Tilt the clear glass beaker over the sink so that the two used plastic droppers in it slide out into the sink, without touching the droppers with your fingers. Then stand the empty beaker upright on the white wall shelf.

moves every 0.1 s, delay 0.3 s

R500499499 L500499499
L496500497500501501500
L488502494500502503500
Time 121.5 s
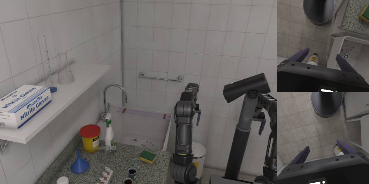C525 R687718556500600500403500525110e673644472 L591718581500600500403500525110e562644501

L476504489500505506500
L463506484500507508500
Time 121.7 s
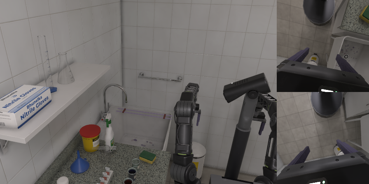C525 R687718556500600500403500525110e673644472 L590718580499600500403499526110e562644501

L454507480499508510500
L451507478497509511500
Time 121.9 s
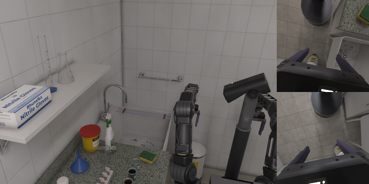C525 R687718556500600500403500525110e673644472 L585719578495600500404495529110e560643499

L450507477496509511500
L449507477495509512500
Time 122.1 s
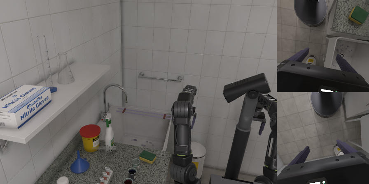C525 R687718556500600500403500525110e673644472 L575721574488599500407489535110e556641495

L449506476494509512500
L449505476492510513500
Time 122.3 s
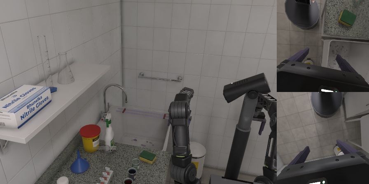C525 R687718556500600500403500525110e673645472 L564722569480598499411482541110e552640491

L450504477491510513500e494498492
L452502478491509514500e501497492
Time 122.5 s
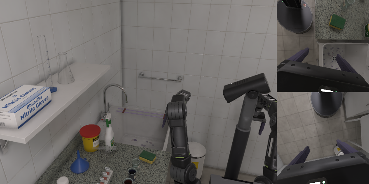C525 R687718556500600500403500525110e673645472 L556724566473596497414478547110e550640490

L455500478491509514500e506497493
L456499479490508514477e508497495
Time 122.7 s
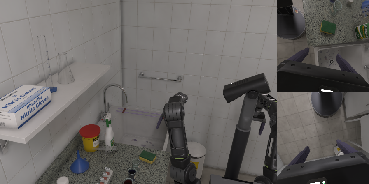C525 R687718556500600500403500525110e673645472 L545725561464593494421473555110e546640487

L458498481489508514500e509498499
L459498482489508514500e508499501
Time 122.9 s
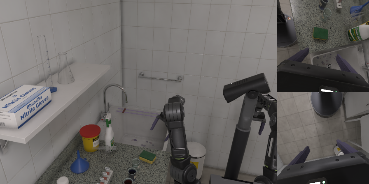C525 R687718556500600500403500525110e673644472 L535726556455589490428470562110e546639485

L461498483489508513500e511499502
L463499483488507513500e517499504
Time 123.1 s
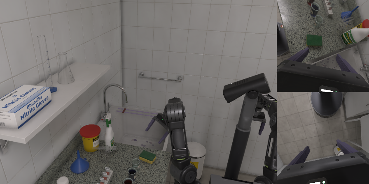C525 R687718556500600500403500525110e673645472 L523726551443581486437468571105e547638483

L464500484488507513500e525500507
L465500486488508513500e532501509
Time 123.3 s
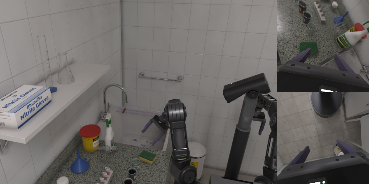C525 R687718556500600500403500525110e673645472 L514726547435574483444469577087e549638483

L468500488489508512500e537503512
L469501489489508512500e537506515
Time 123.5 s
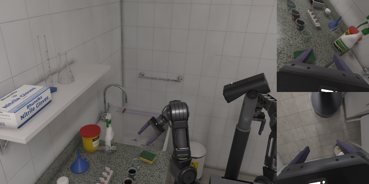C525 R687718556500600500403500525110e673645472 L506726544427566480451471583087e554638485

L470502490489508513500
L471503492489509512500
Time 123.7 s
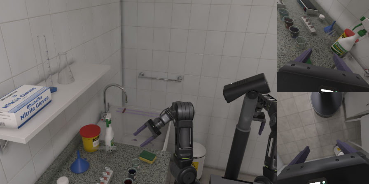C525 R687718556500600500403500525110e673645472 L499726542420557479459475588087e561638487

L473503494489509512500
L474503495489509512500
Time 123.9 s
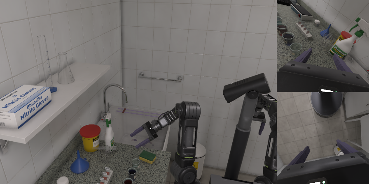C525 R687718556500600500403500525110e673645472 L492727539414547480467479592087e568640491

L477503497489509511500
L479502497489509510500
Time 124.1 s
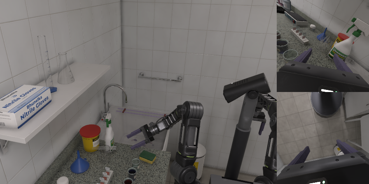C525 R687718556500600500403500525110e673645472 L486728538409537482475485596087e572643495

L483501497492507509500
L489500498495505506500
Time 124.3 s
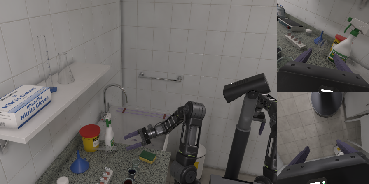C525 R687718556500600500403500525110e673645472 L482728537406530484480490598087e574644498

L495499499497503503500
hold
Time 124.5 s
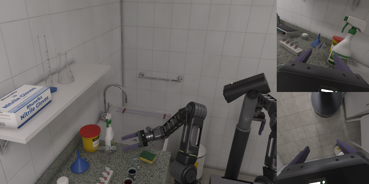C525 R687718556500600500403500525110e673645472 L477729537403520489488497599087e579649505

L500500499
hold
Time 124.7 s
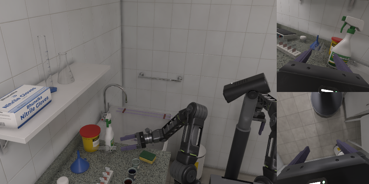C525 R687718556500600500403500525110e673645472 L475729537402517490490500600087e580651506

hold
hold
L500499499
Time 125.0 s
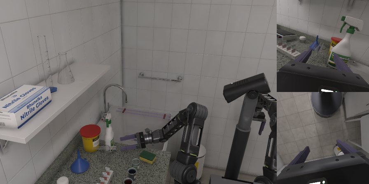C525 R687718556500600500403500525110e673645472 L475729537402517491490500600087e580651506

L500498498
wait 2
L499500499
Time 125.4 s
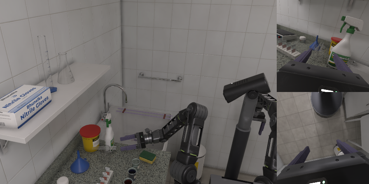C525 R687718556500600500403500525110e673645472 L475728537402517491490500600087e580651506

L496502498
L493505497
L488511495500499500500
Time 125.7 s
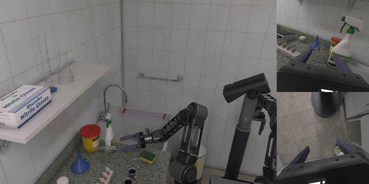C525 R687718556500600500403500525110e673645472 L475728537402517491490500600087e580651506

L483517493500498500500
L479523492500497500500
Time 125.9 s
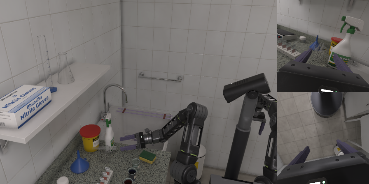C525 R687718556500600500403500525110e673645472 L474729536402517491490500600087e579652507

L476525491500497500500
L472522491
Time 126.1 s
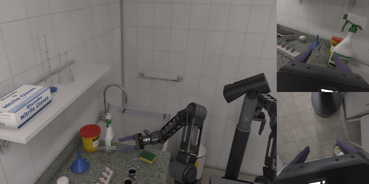C525 R687718556500600500403500525110e673645472 L471732535402517489489500599087e578655512

L470516492500499499497
L470511493500500499496
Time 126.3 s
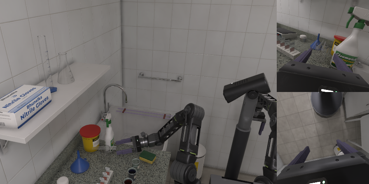C525 R687718556500600500403500525110e673645472 L466738534402517487487500599087e576661518

L473506495
L481503497501500500497
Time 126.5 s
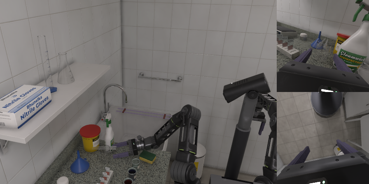C525 R687718556500600500403500525110e673645472 L460742532402517486485500599087e573665523

L489501497
L495500498
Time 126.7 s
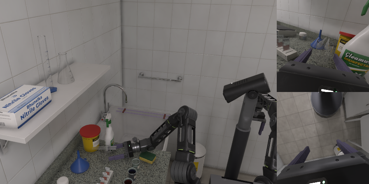C525 R687718556500600500403500525110e673645472 L453745531403517485485500599083e570668525

hold
hold
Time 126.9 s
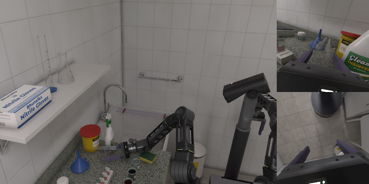C525 R687718556500600500403500525110e673645472 L449745530403517485485500599080e568669526

L500499500
L500499500500500500497
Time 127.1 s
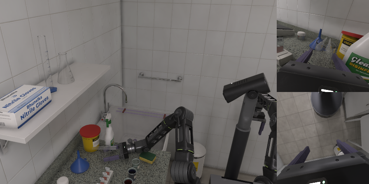C525 R687718556500600500403500525110e673645472 L448745530403517485485500599080e568669527

hold
hold
L500499499500500500496
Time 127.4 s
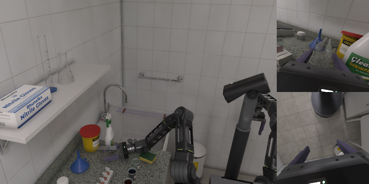C525 R687718556500600500403500525110e673645472 L448745531403517485485500599080e568669527

hold
hold
L500499499500500500497
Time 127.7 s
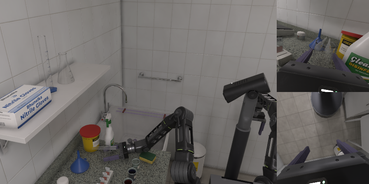C525 R687718556500600500403500525110e673645472 L448745531403517485485500599080e568669527

hold
L501499499500500500497
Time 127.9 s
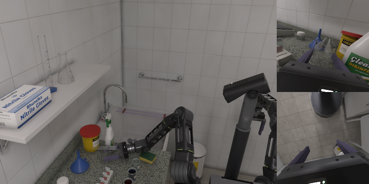C525 R687718556500600500403500525110e673645472 L448745531403517485485500599076e568669527

hold
L500499499500500500497
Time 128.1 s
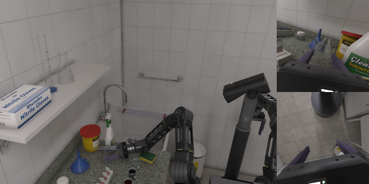C525 R687718556500600500403500525110e673645472 L448745531403517485485500599073e568669527

hold
hold
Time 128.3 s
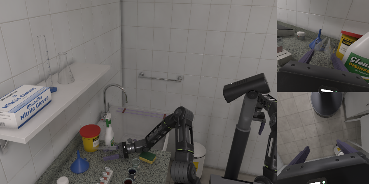C525 R687718556500600500403500525110e673645472 L448745531403517485485500599070e568669527

hold
R500497499 L500497499
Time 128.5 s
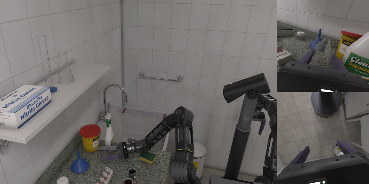C525 R687718556500600500403500525110e673645472 L448745531403517485485500599069e568669527

R500491499e500491500 L500491499e502492501
R500482499e500482500 L501482498e502484501
R500476498e500478501 L501476498e501478500
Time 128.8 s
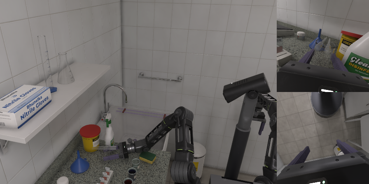C525 R687717556500600500403500525110e673645472 L448745531403517485485500599069e568669526

R500475498e500479501 L500474499e501476498
R501476499e500480501 L500475499e500477498
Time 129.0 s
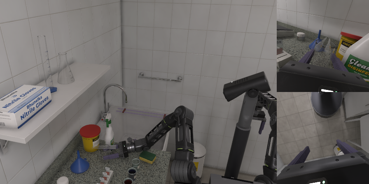C525 R687715556500600500403500525110e673643472 L448743531403517485485500599069e568668526

R501481499e500481501 L501481499e500481501
R500490499e500485501 L501489499e500489503
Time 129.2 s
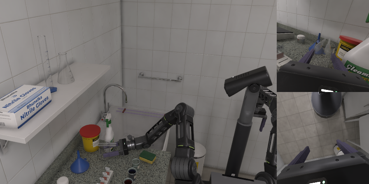C525 R686708556500600500403500525110e673636472 L448736530403517485485500599069e568660526

hold
hold
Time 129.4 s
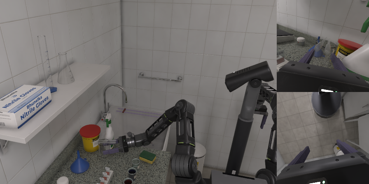C525 R687703556500600500403500525110e673632472 L448731530403517485485500599069e568655526

L500499499
hold
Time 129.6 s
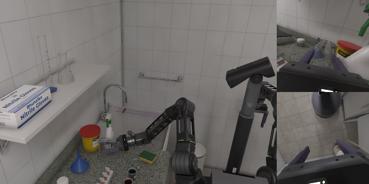C525 R687703556500600500403500525110e673630472 L448731531403517485485500599069e568655527

hold
hold
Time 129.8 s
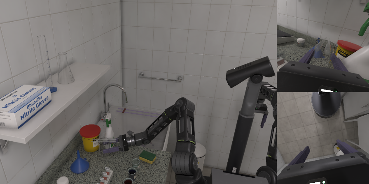C525 R687703556500600500403500525110e673630472 L448731531403517485485500599069e568655527

L501499499500500499500
L501499499500500498500
L502499498501500497500
L502499498501500496500
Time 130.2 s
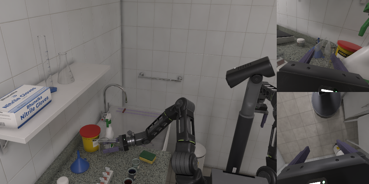C525 R687703556500600500403500525110e673630472 L448731531403517485485500599069e568655527

L502499499500500496500
L503499500500500496500
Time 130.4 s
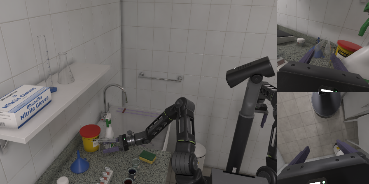C525 R687703556500600500403500525110e673630472 L449731531403519485485500599069e567653525

L503499499500500496500
L503499499500500497500
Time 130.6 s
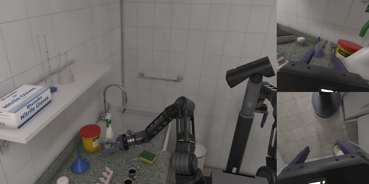C525 R687703556500600500403500525110e673630472 L449731530404522485485500599069e567651524

L503499499500500498500
L506499499500500498500
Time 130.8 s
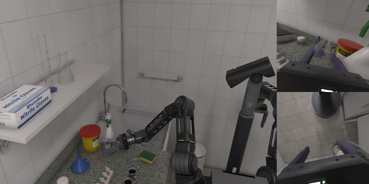C525 R687703556500600500403500525110e673630472 L450731531404526485485501599069e566648522

L509498499500500498500
L513498500
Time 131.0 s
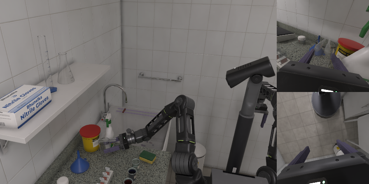C525 R687703556500600500403500525110e673630472 L450731531405527485485501599069e566648522

L516499500500499499500
L519499502
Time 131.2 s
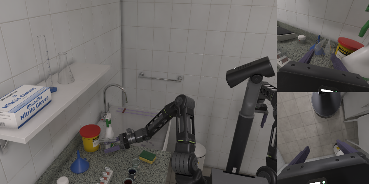C525 R686703556500600500403500525110e673630472 L452731531406529485485502599069e566645520

L521499503
L524498505501499500500
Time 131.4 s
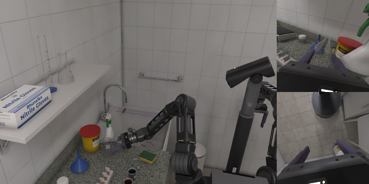C525 R687703556500600500403500525110e673630472 L455731531406530485485502599069e568644518

L526499507
L527500510500499500500
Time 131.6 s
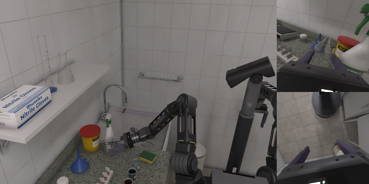C525 R687703556500600500403500525110e673630472 L459731532406530485485502599069e569643517

L528500512
L528500515
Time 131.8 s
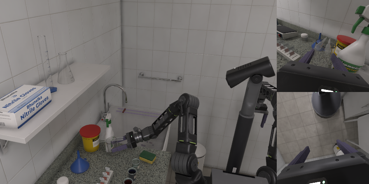C525 R687703556500600500403500525110e673630472 L465730533406531484484501599069e571642515

L527501518
L526502521500501500500
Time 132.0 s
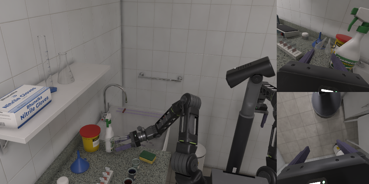C525 R687703556500600500403500525110e673630472 L471731536406531484484502599069e574641515

L524502522
L523502523500501500500
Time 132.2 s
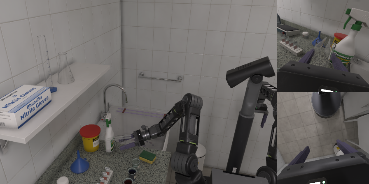C525 R687703556500600500403500525110e673630472 L477731540406531484483502599069e576642514

L521504524500502500500
L519505524500502500500
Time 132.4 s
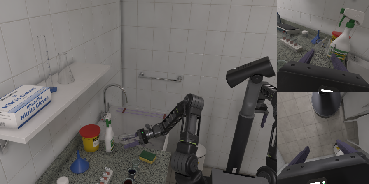C525 R687703556500600500403500525110e673630472 L483732545406531484484502599069e577643515

L517504525500502500500
L516505527500502500500
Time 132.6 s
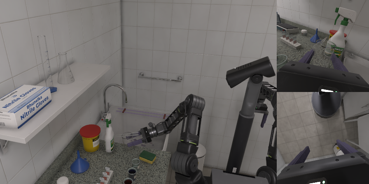C525 R687703556500600500403500525110e673630472 L488732550406531485485502599069e579645516

L514506527501503500500
L513507527501503500500
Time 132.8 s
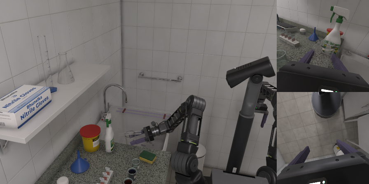C525 R687703556500600500403500525110e673630472 L491733554406531486486502599069e580646517

L512506526500503500500
L512507527500503500500
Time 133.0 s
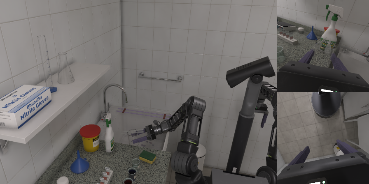C525 R687703556500600500403500525110e673630472 L495735562406531488488502599069e581650520

L511508527500503500500
L510509527500503500500
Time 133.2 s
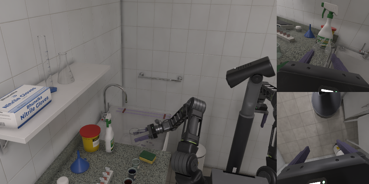C525 R687703556500600500403500525110e673630472 L497736566405531490490501599069e582652521

L509510527501504500500
L508511527501504500500
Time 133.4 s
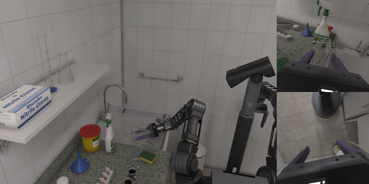C525 R687703556500600500403500525110e673630472 L501738574405531492492502600069e583657525

L507511527500504500500
L506511526500504501500
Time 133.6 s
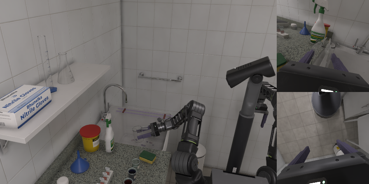C525 R687703556500600500403500525110e673630472 L503741580405531494494502600069e583661527

L504510524501503503500
L503510522501503505500
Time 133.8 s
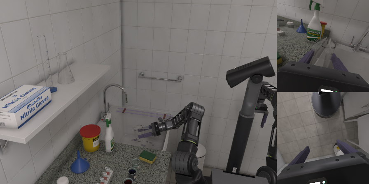C525 R687703556500600500403500525110e673630472 L504743587405530496497502600069e583666529

L502511520501504505500
L502511519501504505500
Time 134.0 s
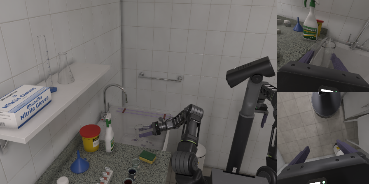C525 R687703556500600500403500525110e673630472 L506746592404529499499502600069e583671532

L502510518501503505500
L501510516501503504500
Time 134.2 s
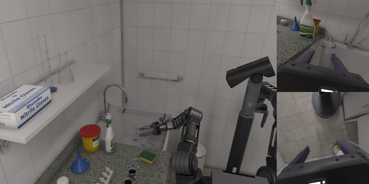C525 R687703556500600500403500525110e673630472 L506749597403525501501501600069e583677534

L501509514501503503500
L502507512501503502500
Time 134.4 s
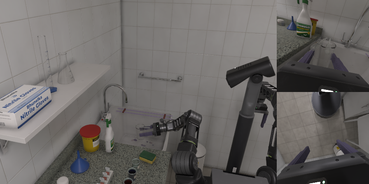C525 R687703556500600500403500525110e673630472 L507751602402522503503501600069e583684535

L501506509
L501504506500501501500
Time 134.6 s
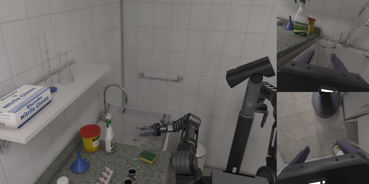C525 R687703556500600500403500525110e673630472 L507754605402519505505500600069e582689536

L501502503
L500500502500501500500
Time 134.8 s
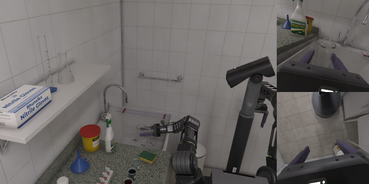C525 R687703556500600500403500525110e673630472 L507755608402518507507500600069e582692537

hold
hold
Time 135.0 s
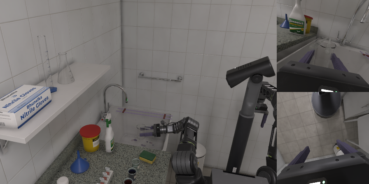C525 R687703556500600500403500525110e673630472 L507756609402517507507500600069e581693537

hold
L501499499500500498500
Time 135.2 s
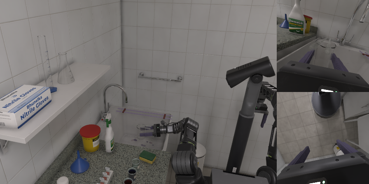C525 R687703556500600500403500525110e673630472 L507756610402517507507500600069e581694537

L501500499499500495500
L500501498497500491500
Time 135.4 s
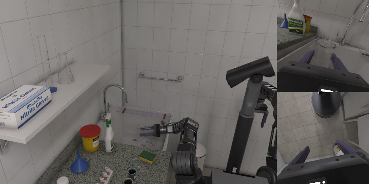C525 R687703556500600500403500525110e673630472 L507757610402517508508500600069e581694537

L500502498496500487500
L502503498495500484500
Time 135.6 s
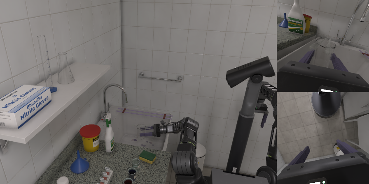C525 R687703556500600500403500525110e673630472 L508757610403521507508501600069e581692537

L502504498494500483500
L503504498495499482500
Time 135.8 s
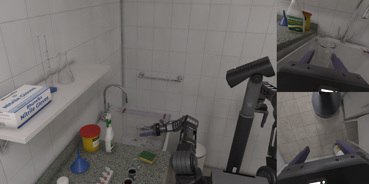C525 R687703556500600500403500525110e673630472 L508758610405530507508503600069e579687537

L503504498496499482500
L503504498496499482500
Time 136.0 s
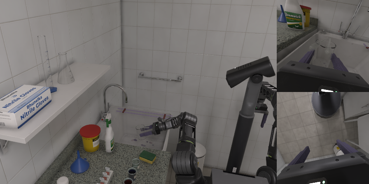C525 R687703556500600500403500525110e673630472 L508758609408540506509506599069e578684537

L504504498496499481500
L505504498497498481500
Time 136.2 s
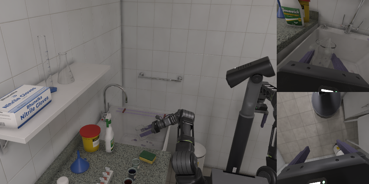C525 R687703556500600500403500525110e673630472 L509760609416554503509509599069e571676536

L505503497497498481500
L505504497498497482500
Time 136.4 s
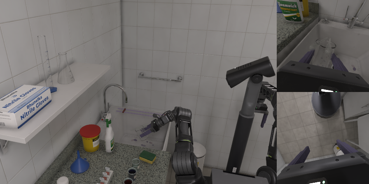C525 R687703556500600500403500525110e673630472 L510761609425566500510511599069e566673536

L506503498500497482500
L507504498501496481500
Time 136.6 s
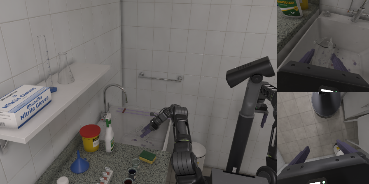C525 R687703556500600500403500525110e673630472 L511762609435576497510512599069e560671535

L507503498502495482500
L507503498504495482500
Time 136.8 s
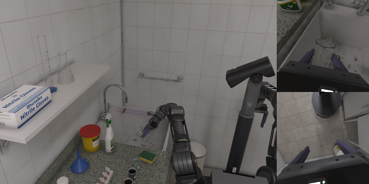C525 R687703556500600500403500525110e673630472 L512763608446584496509511599069e555670535

L507503499505494483500
L507502499506493484500
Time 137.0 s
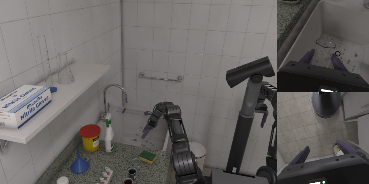C525 R687703556500600500403500525110e673630472 L514764608458591495506509599069e550669534

L508502499507493484500
L508501499508492485500
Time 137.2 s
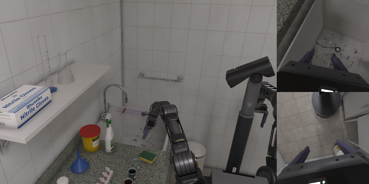C525 R686703556500600500403500525110e673630472 L515765608471596497503504600069e545668532

L507501500509491486500
L507501501510491487500
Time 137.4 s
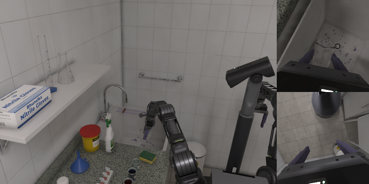C525 R686703556500600500403500525110e673630472 L516766608479598500499500600069e543667532

L506500500511490488500
L506499500512489489500
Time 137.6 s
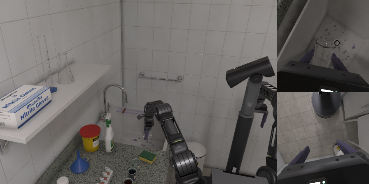C525 R686703556500600500403500525110e673630472 L518766609492600506490493599069e537663528

L506499501512489490500
L505499501512490490500
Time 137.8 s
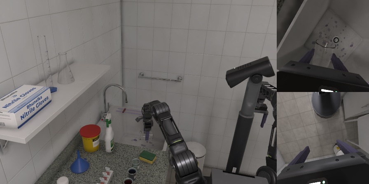C525 R686703556500600500403500525110e673630472 L520767609501599514482486597069e533660525

L505499501512490491500
L504498501511490492500
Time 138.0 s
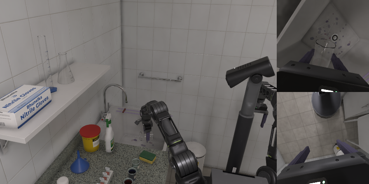C525 R686703556500600500403500525110e673630472 L521767609506597524472479594069e530657522

L504498501510491493500
L503498500507493495500
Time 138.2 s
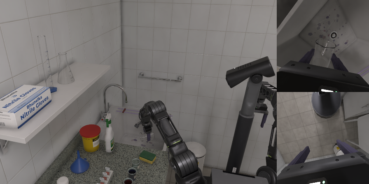C525 R686703556500600500403500525110e673630472 L521767610510595531466474590069e528656520

L502498499505495497500
hold
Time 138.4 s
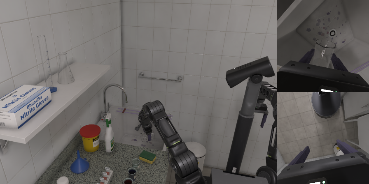C525 R686703556500600500403500525110e673630472 L523767610513590541456468584069e524654516

hold
hold
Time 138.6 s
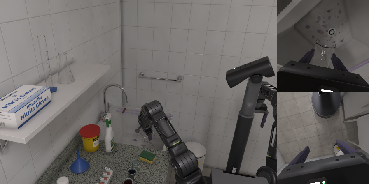C525 R686703556500600500403500525110e673630472 L523767611513589544452467581069e524654515

hold
hold
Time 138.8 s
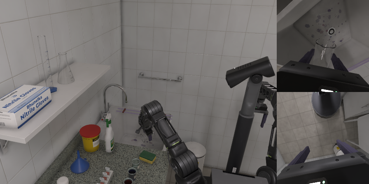C525 R686703556500600500403500525110e673630472 L523767610514588545451466581069e523653514

L501499499
hold
L501498499
L501498499
hold
L501498499500500500496
L500496498499501501500
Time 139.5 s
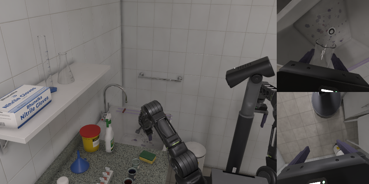C525 R686703556500600500403500525110e673630472 L523767611514588545451466581069e523653514

L499492497498501504500
L498486495497501507500
L497480494495502510500
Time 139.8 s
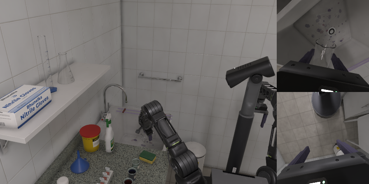C525 R686703556500600500403500525110e673630472 L523767611514588545452466581069e523653514

L495474493494503513500
L493470492493504516500
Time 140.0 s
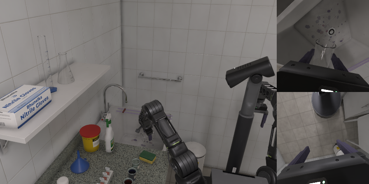C525 R686703556500600500403500525110e673630472 L523765610511590543454466582069e526650514

L492468490492504517500
L492466490492503517500
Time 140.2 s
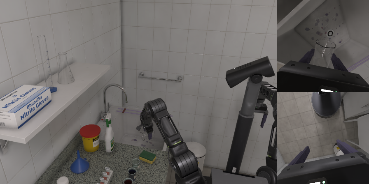C525 R686703556500600500403500525110e673630472 L522760609504592539458466584068e532647514

L492466490493503517500
L491465489493503518500
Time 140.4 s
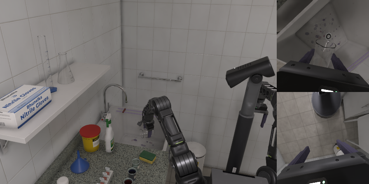C525 R686703556500600500403500525110e673630472 L521756607497593536463466586068e535645513

L491465489493503518500e521490495
L491464489494503517500e519490494
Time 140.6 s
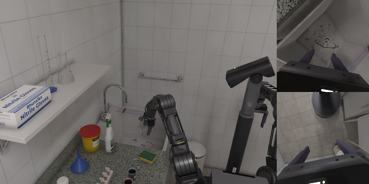C525 R686703556500600500403500525110e673630472 L518747605483594530472467590068e542640511

L491462488494503518500
L491461487494503518500
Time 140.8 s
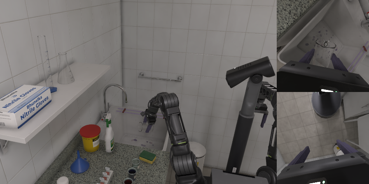C525 R686703556500600500403500525110e673630472 L516739603472593525478468592068e546637510

L491461486494503518500
L490460486494503518500
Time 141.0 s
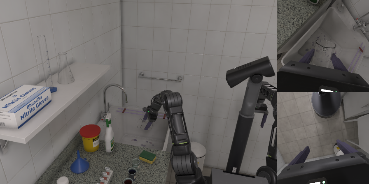C525 R687703556500600500403500525110e673630472 L514732600461589522484470594068e549635508

L490458485494503518500
L490457484495503518500
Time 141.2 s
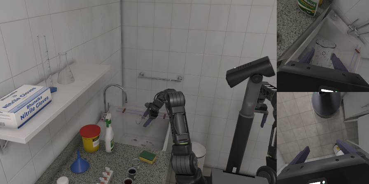C525 R687703556500600500403500525110e673630472 L512723598450584520491472596068e551633505

L489454483495503518500
L489453482495503518500
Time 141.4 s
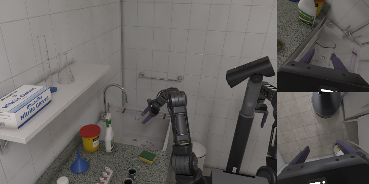C525 R687703556500600500403500525110e673630472 L510715595440578518497476597068e553631503

L488450482496503518500
L488448481496502519500e499493483
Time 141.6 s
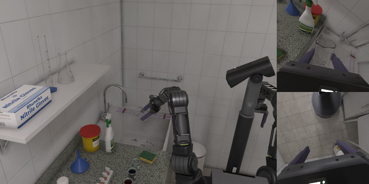C525 R687703556500600500403500525110e673630472 L508705592431570517502479598068e553629499

L488447480496502518500e501492481
L488447480496502516500e500492479
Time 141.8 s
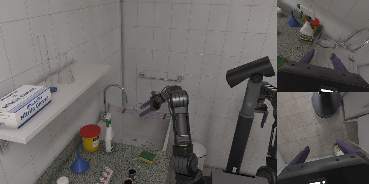C525 R687703556500600500403500525110e673630472 L506695588422561517508483598068e551627495

L488451481497502514500e500493479
L489455482498502512500e505493480
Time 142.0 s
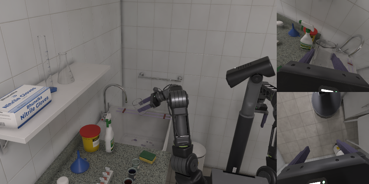C525 R687703556500600500403500525110e673630472 L503684584415550517512487598068e551625490

L490454482498501511500e509493479
L490451482498501511500e510493478
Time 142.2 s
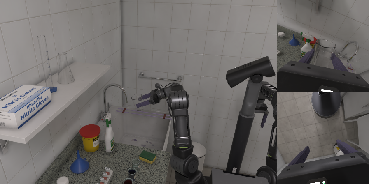C525 R687703556500600500403500525110e673630472 L500672580411541517515491598068e550624485

L488450481499502510500e518494476
L487449480499502508500e533494474
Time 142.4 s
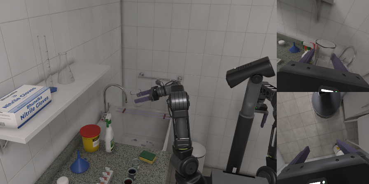C525 R687703556500600500403500525110e673630472 L498666577408536518517493598068e550623483

L486448479499501507500e542497477
L485448479500501505500e533499482
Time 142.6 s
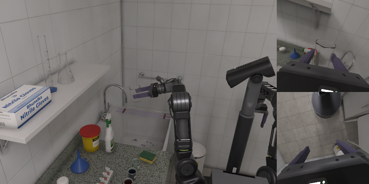C525 R687703556500600500403500525110e673630472 L496655574406529519519496598068e552621478

L484450481500501504500e515500483
L482452481500501503500e502499486
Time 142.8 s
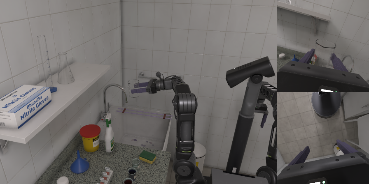C525 R686703556500600500403500525110e673630473 L493645570405524521521498598068e558620472

L480453481500501502500e497499488
L478454481500501501500e494500491
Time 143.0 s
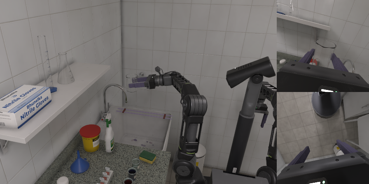C525 R687703556500600500403500525110e673630473 L489630565404520522522499598068e567620466

L474457481500501501500e492500494
L470460481e489500497
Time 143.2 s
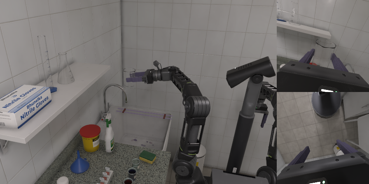C525 R687703556500600500403500525110e673630473 L485620561404518523523500597068e566620463

L465465482501501501500
L459471483e489500506
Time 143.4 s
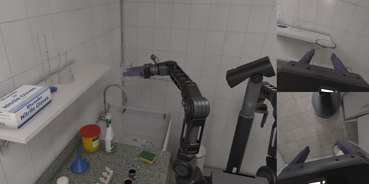C525 R687703556500600500403500525110e673630473 L481613558404518523524500597068e565620462

L454478487e487500511
L450486490e485501515
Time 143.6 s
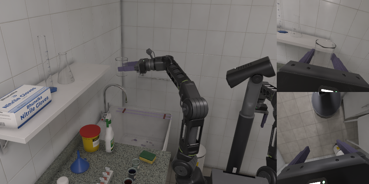C525 R687703556500600500403500525110e673630473 L473602553405518524524500597068e561619461

L450494494e484501516
L454499496e485502517
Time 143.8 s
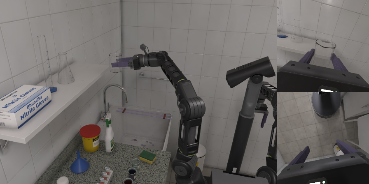C525 R687703556500600500403500525110e673630473 L463596550405518525525500597068e558620464

L461502497e487503516
L469503498e488503513
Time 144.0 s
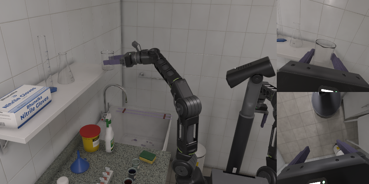C525 R687703556500600500403500525110e673630473 L452594549405518524525500597068e554620468

L478503500e490503510
L484502500e491502507
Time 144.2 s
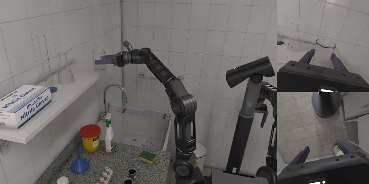C525 R686703556500600500403500525110e673630473 L444594548405518524525500597068e552620469

L491501499e494501504
Le498500502
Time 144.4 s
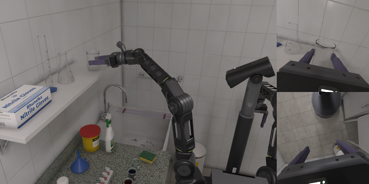C525 R686703556500600500403500525110e673630472 L436595548405517524525500597068e548621473

L501499498
hold
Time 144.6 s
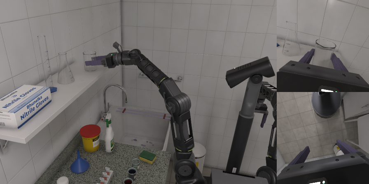C525 R686703556500600500403500525110e673630472 L432596549405517524525500597068e547622474

hold
L500500498
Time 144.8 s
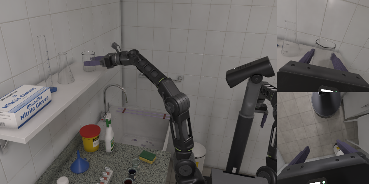C525 R686703556500600500403500525110e673630472 L432596549405517525525500597068e547622474

L500502498
L501504498
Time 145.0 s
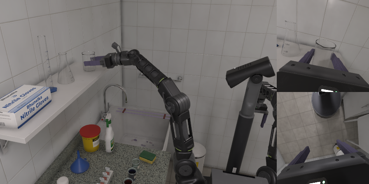C525 R686703556500600500403500525110e673630473 L432596549405517525525500597068e547622474

L501505499
L501505499
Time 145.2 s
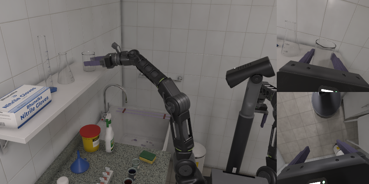C525 R686703556500600500403500525110e673630473 L432597549405517525525500597068e547622474

L501504498
L501504498
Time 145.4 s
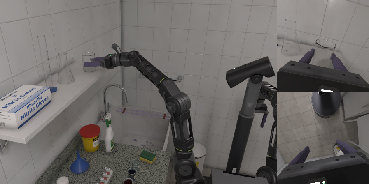C525 R686703556500600500403500525110e673630473 L432598549405517525525500597068e548621474

L501505498
L501504498
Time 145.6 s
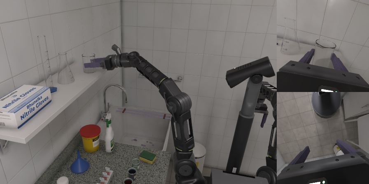C525 R686703556500600500403500525110e673630473 L432599549405517525525500597068e548621474

L501499498
L500499498
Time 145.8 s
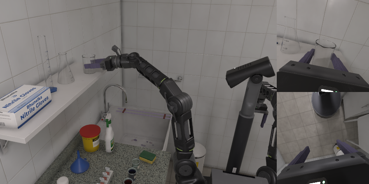C525 R686703556500600500403500525110e673630473 L432600549405517525525500597068e549621474

hold
hold
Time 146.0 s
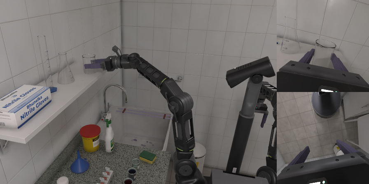C525 R687703556500600500403500525110e673630473 L432600549405517525525500597068e550621474

hold
hold
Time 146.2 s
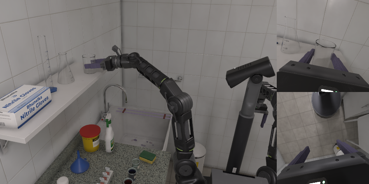C525 R687703556500600500403500525110e673630473 L432600549405517525525500597068e550621474

L500499498500500500531
hold
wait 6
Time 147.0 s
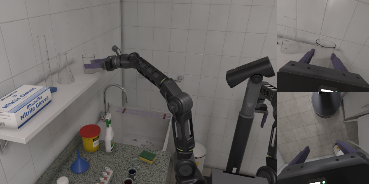C525 R686703556500600500403500525110e673630473 L432600549405517525525500597068e550621474

hold
hold
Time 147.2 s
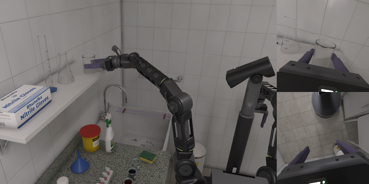C525 R686703556500600500403500525110e673630473 L432600549405517525525500597081e550621474

hold
L506499497
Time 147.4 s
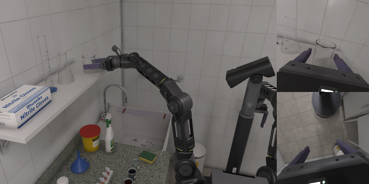C525 R686703556500600500403500525110e673630473 L432600549405517525525500597099e550621474

L513498496
L525497493
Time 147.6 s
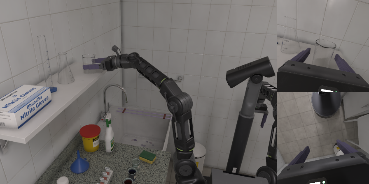C525 R686703556500600500403500525110e673630473 L432600549405517525525500597099e550621474

L535497490500499499500
L544498488500498499500
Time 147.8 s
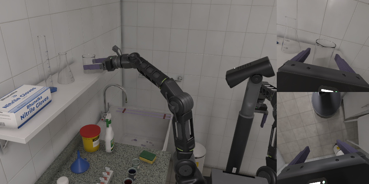C525 R686703556500600500403500525110e673630473 L434600548405517525525500597099e552621473

L548499488499497499500
L546499490499496500500e533502490
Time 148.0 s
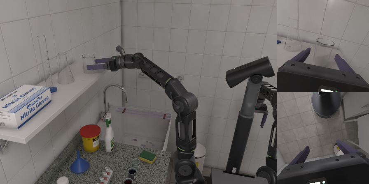C525 R686703556500600500403500525110e673630473 L442600547405517524525500597099e559620472

L541501491500496499500
L529501493500497499500
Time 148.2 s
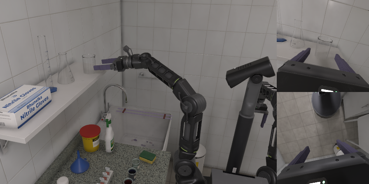C525 R687703556500600500403500525110e673630473 L452600544404517523523500597099e568620469

L518501496
L508501498
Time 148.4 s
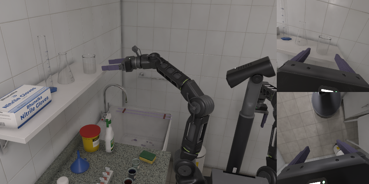C525 R687703556500600500403500525110e673630473 L462600543403517520520500598099e575621467

L502500498500499499500
hold
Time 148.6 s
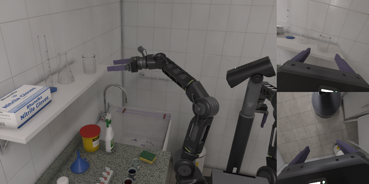C525 R687703556500600500403500525110e673630473 L465600542403517519519500598099e577621467

hold
hold
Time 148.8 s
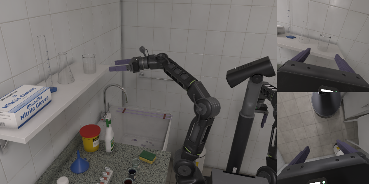C525 R687703556500600500403500525110e673630473 L467600542403518518519500598099e578622466

hold
hold
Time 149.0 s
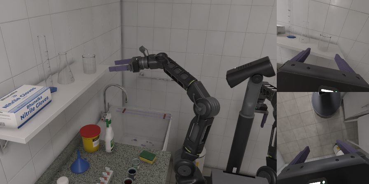C525 R687703556500600500403500525110e673630473 L466600542403518518518500598099e578621467

hold
hold
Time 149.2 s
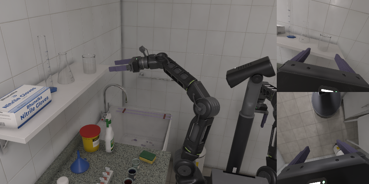C525 R687703556500600500403500525110e673630472 L466600542403518518518500598099e578621467

hold
hold
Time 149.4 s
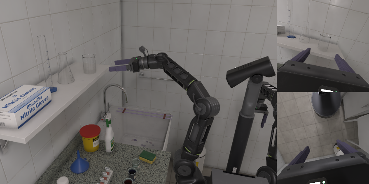C525 R687703556500600500403500525110e673630472 L466600542403518518518500598099e578621467

hold
hold
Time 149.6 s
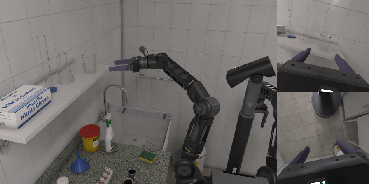C525 R687703556500600500403500525110e673630472 L466600542403518518518500598099e578621467

done
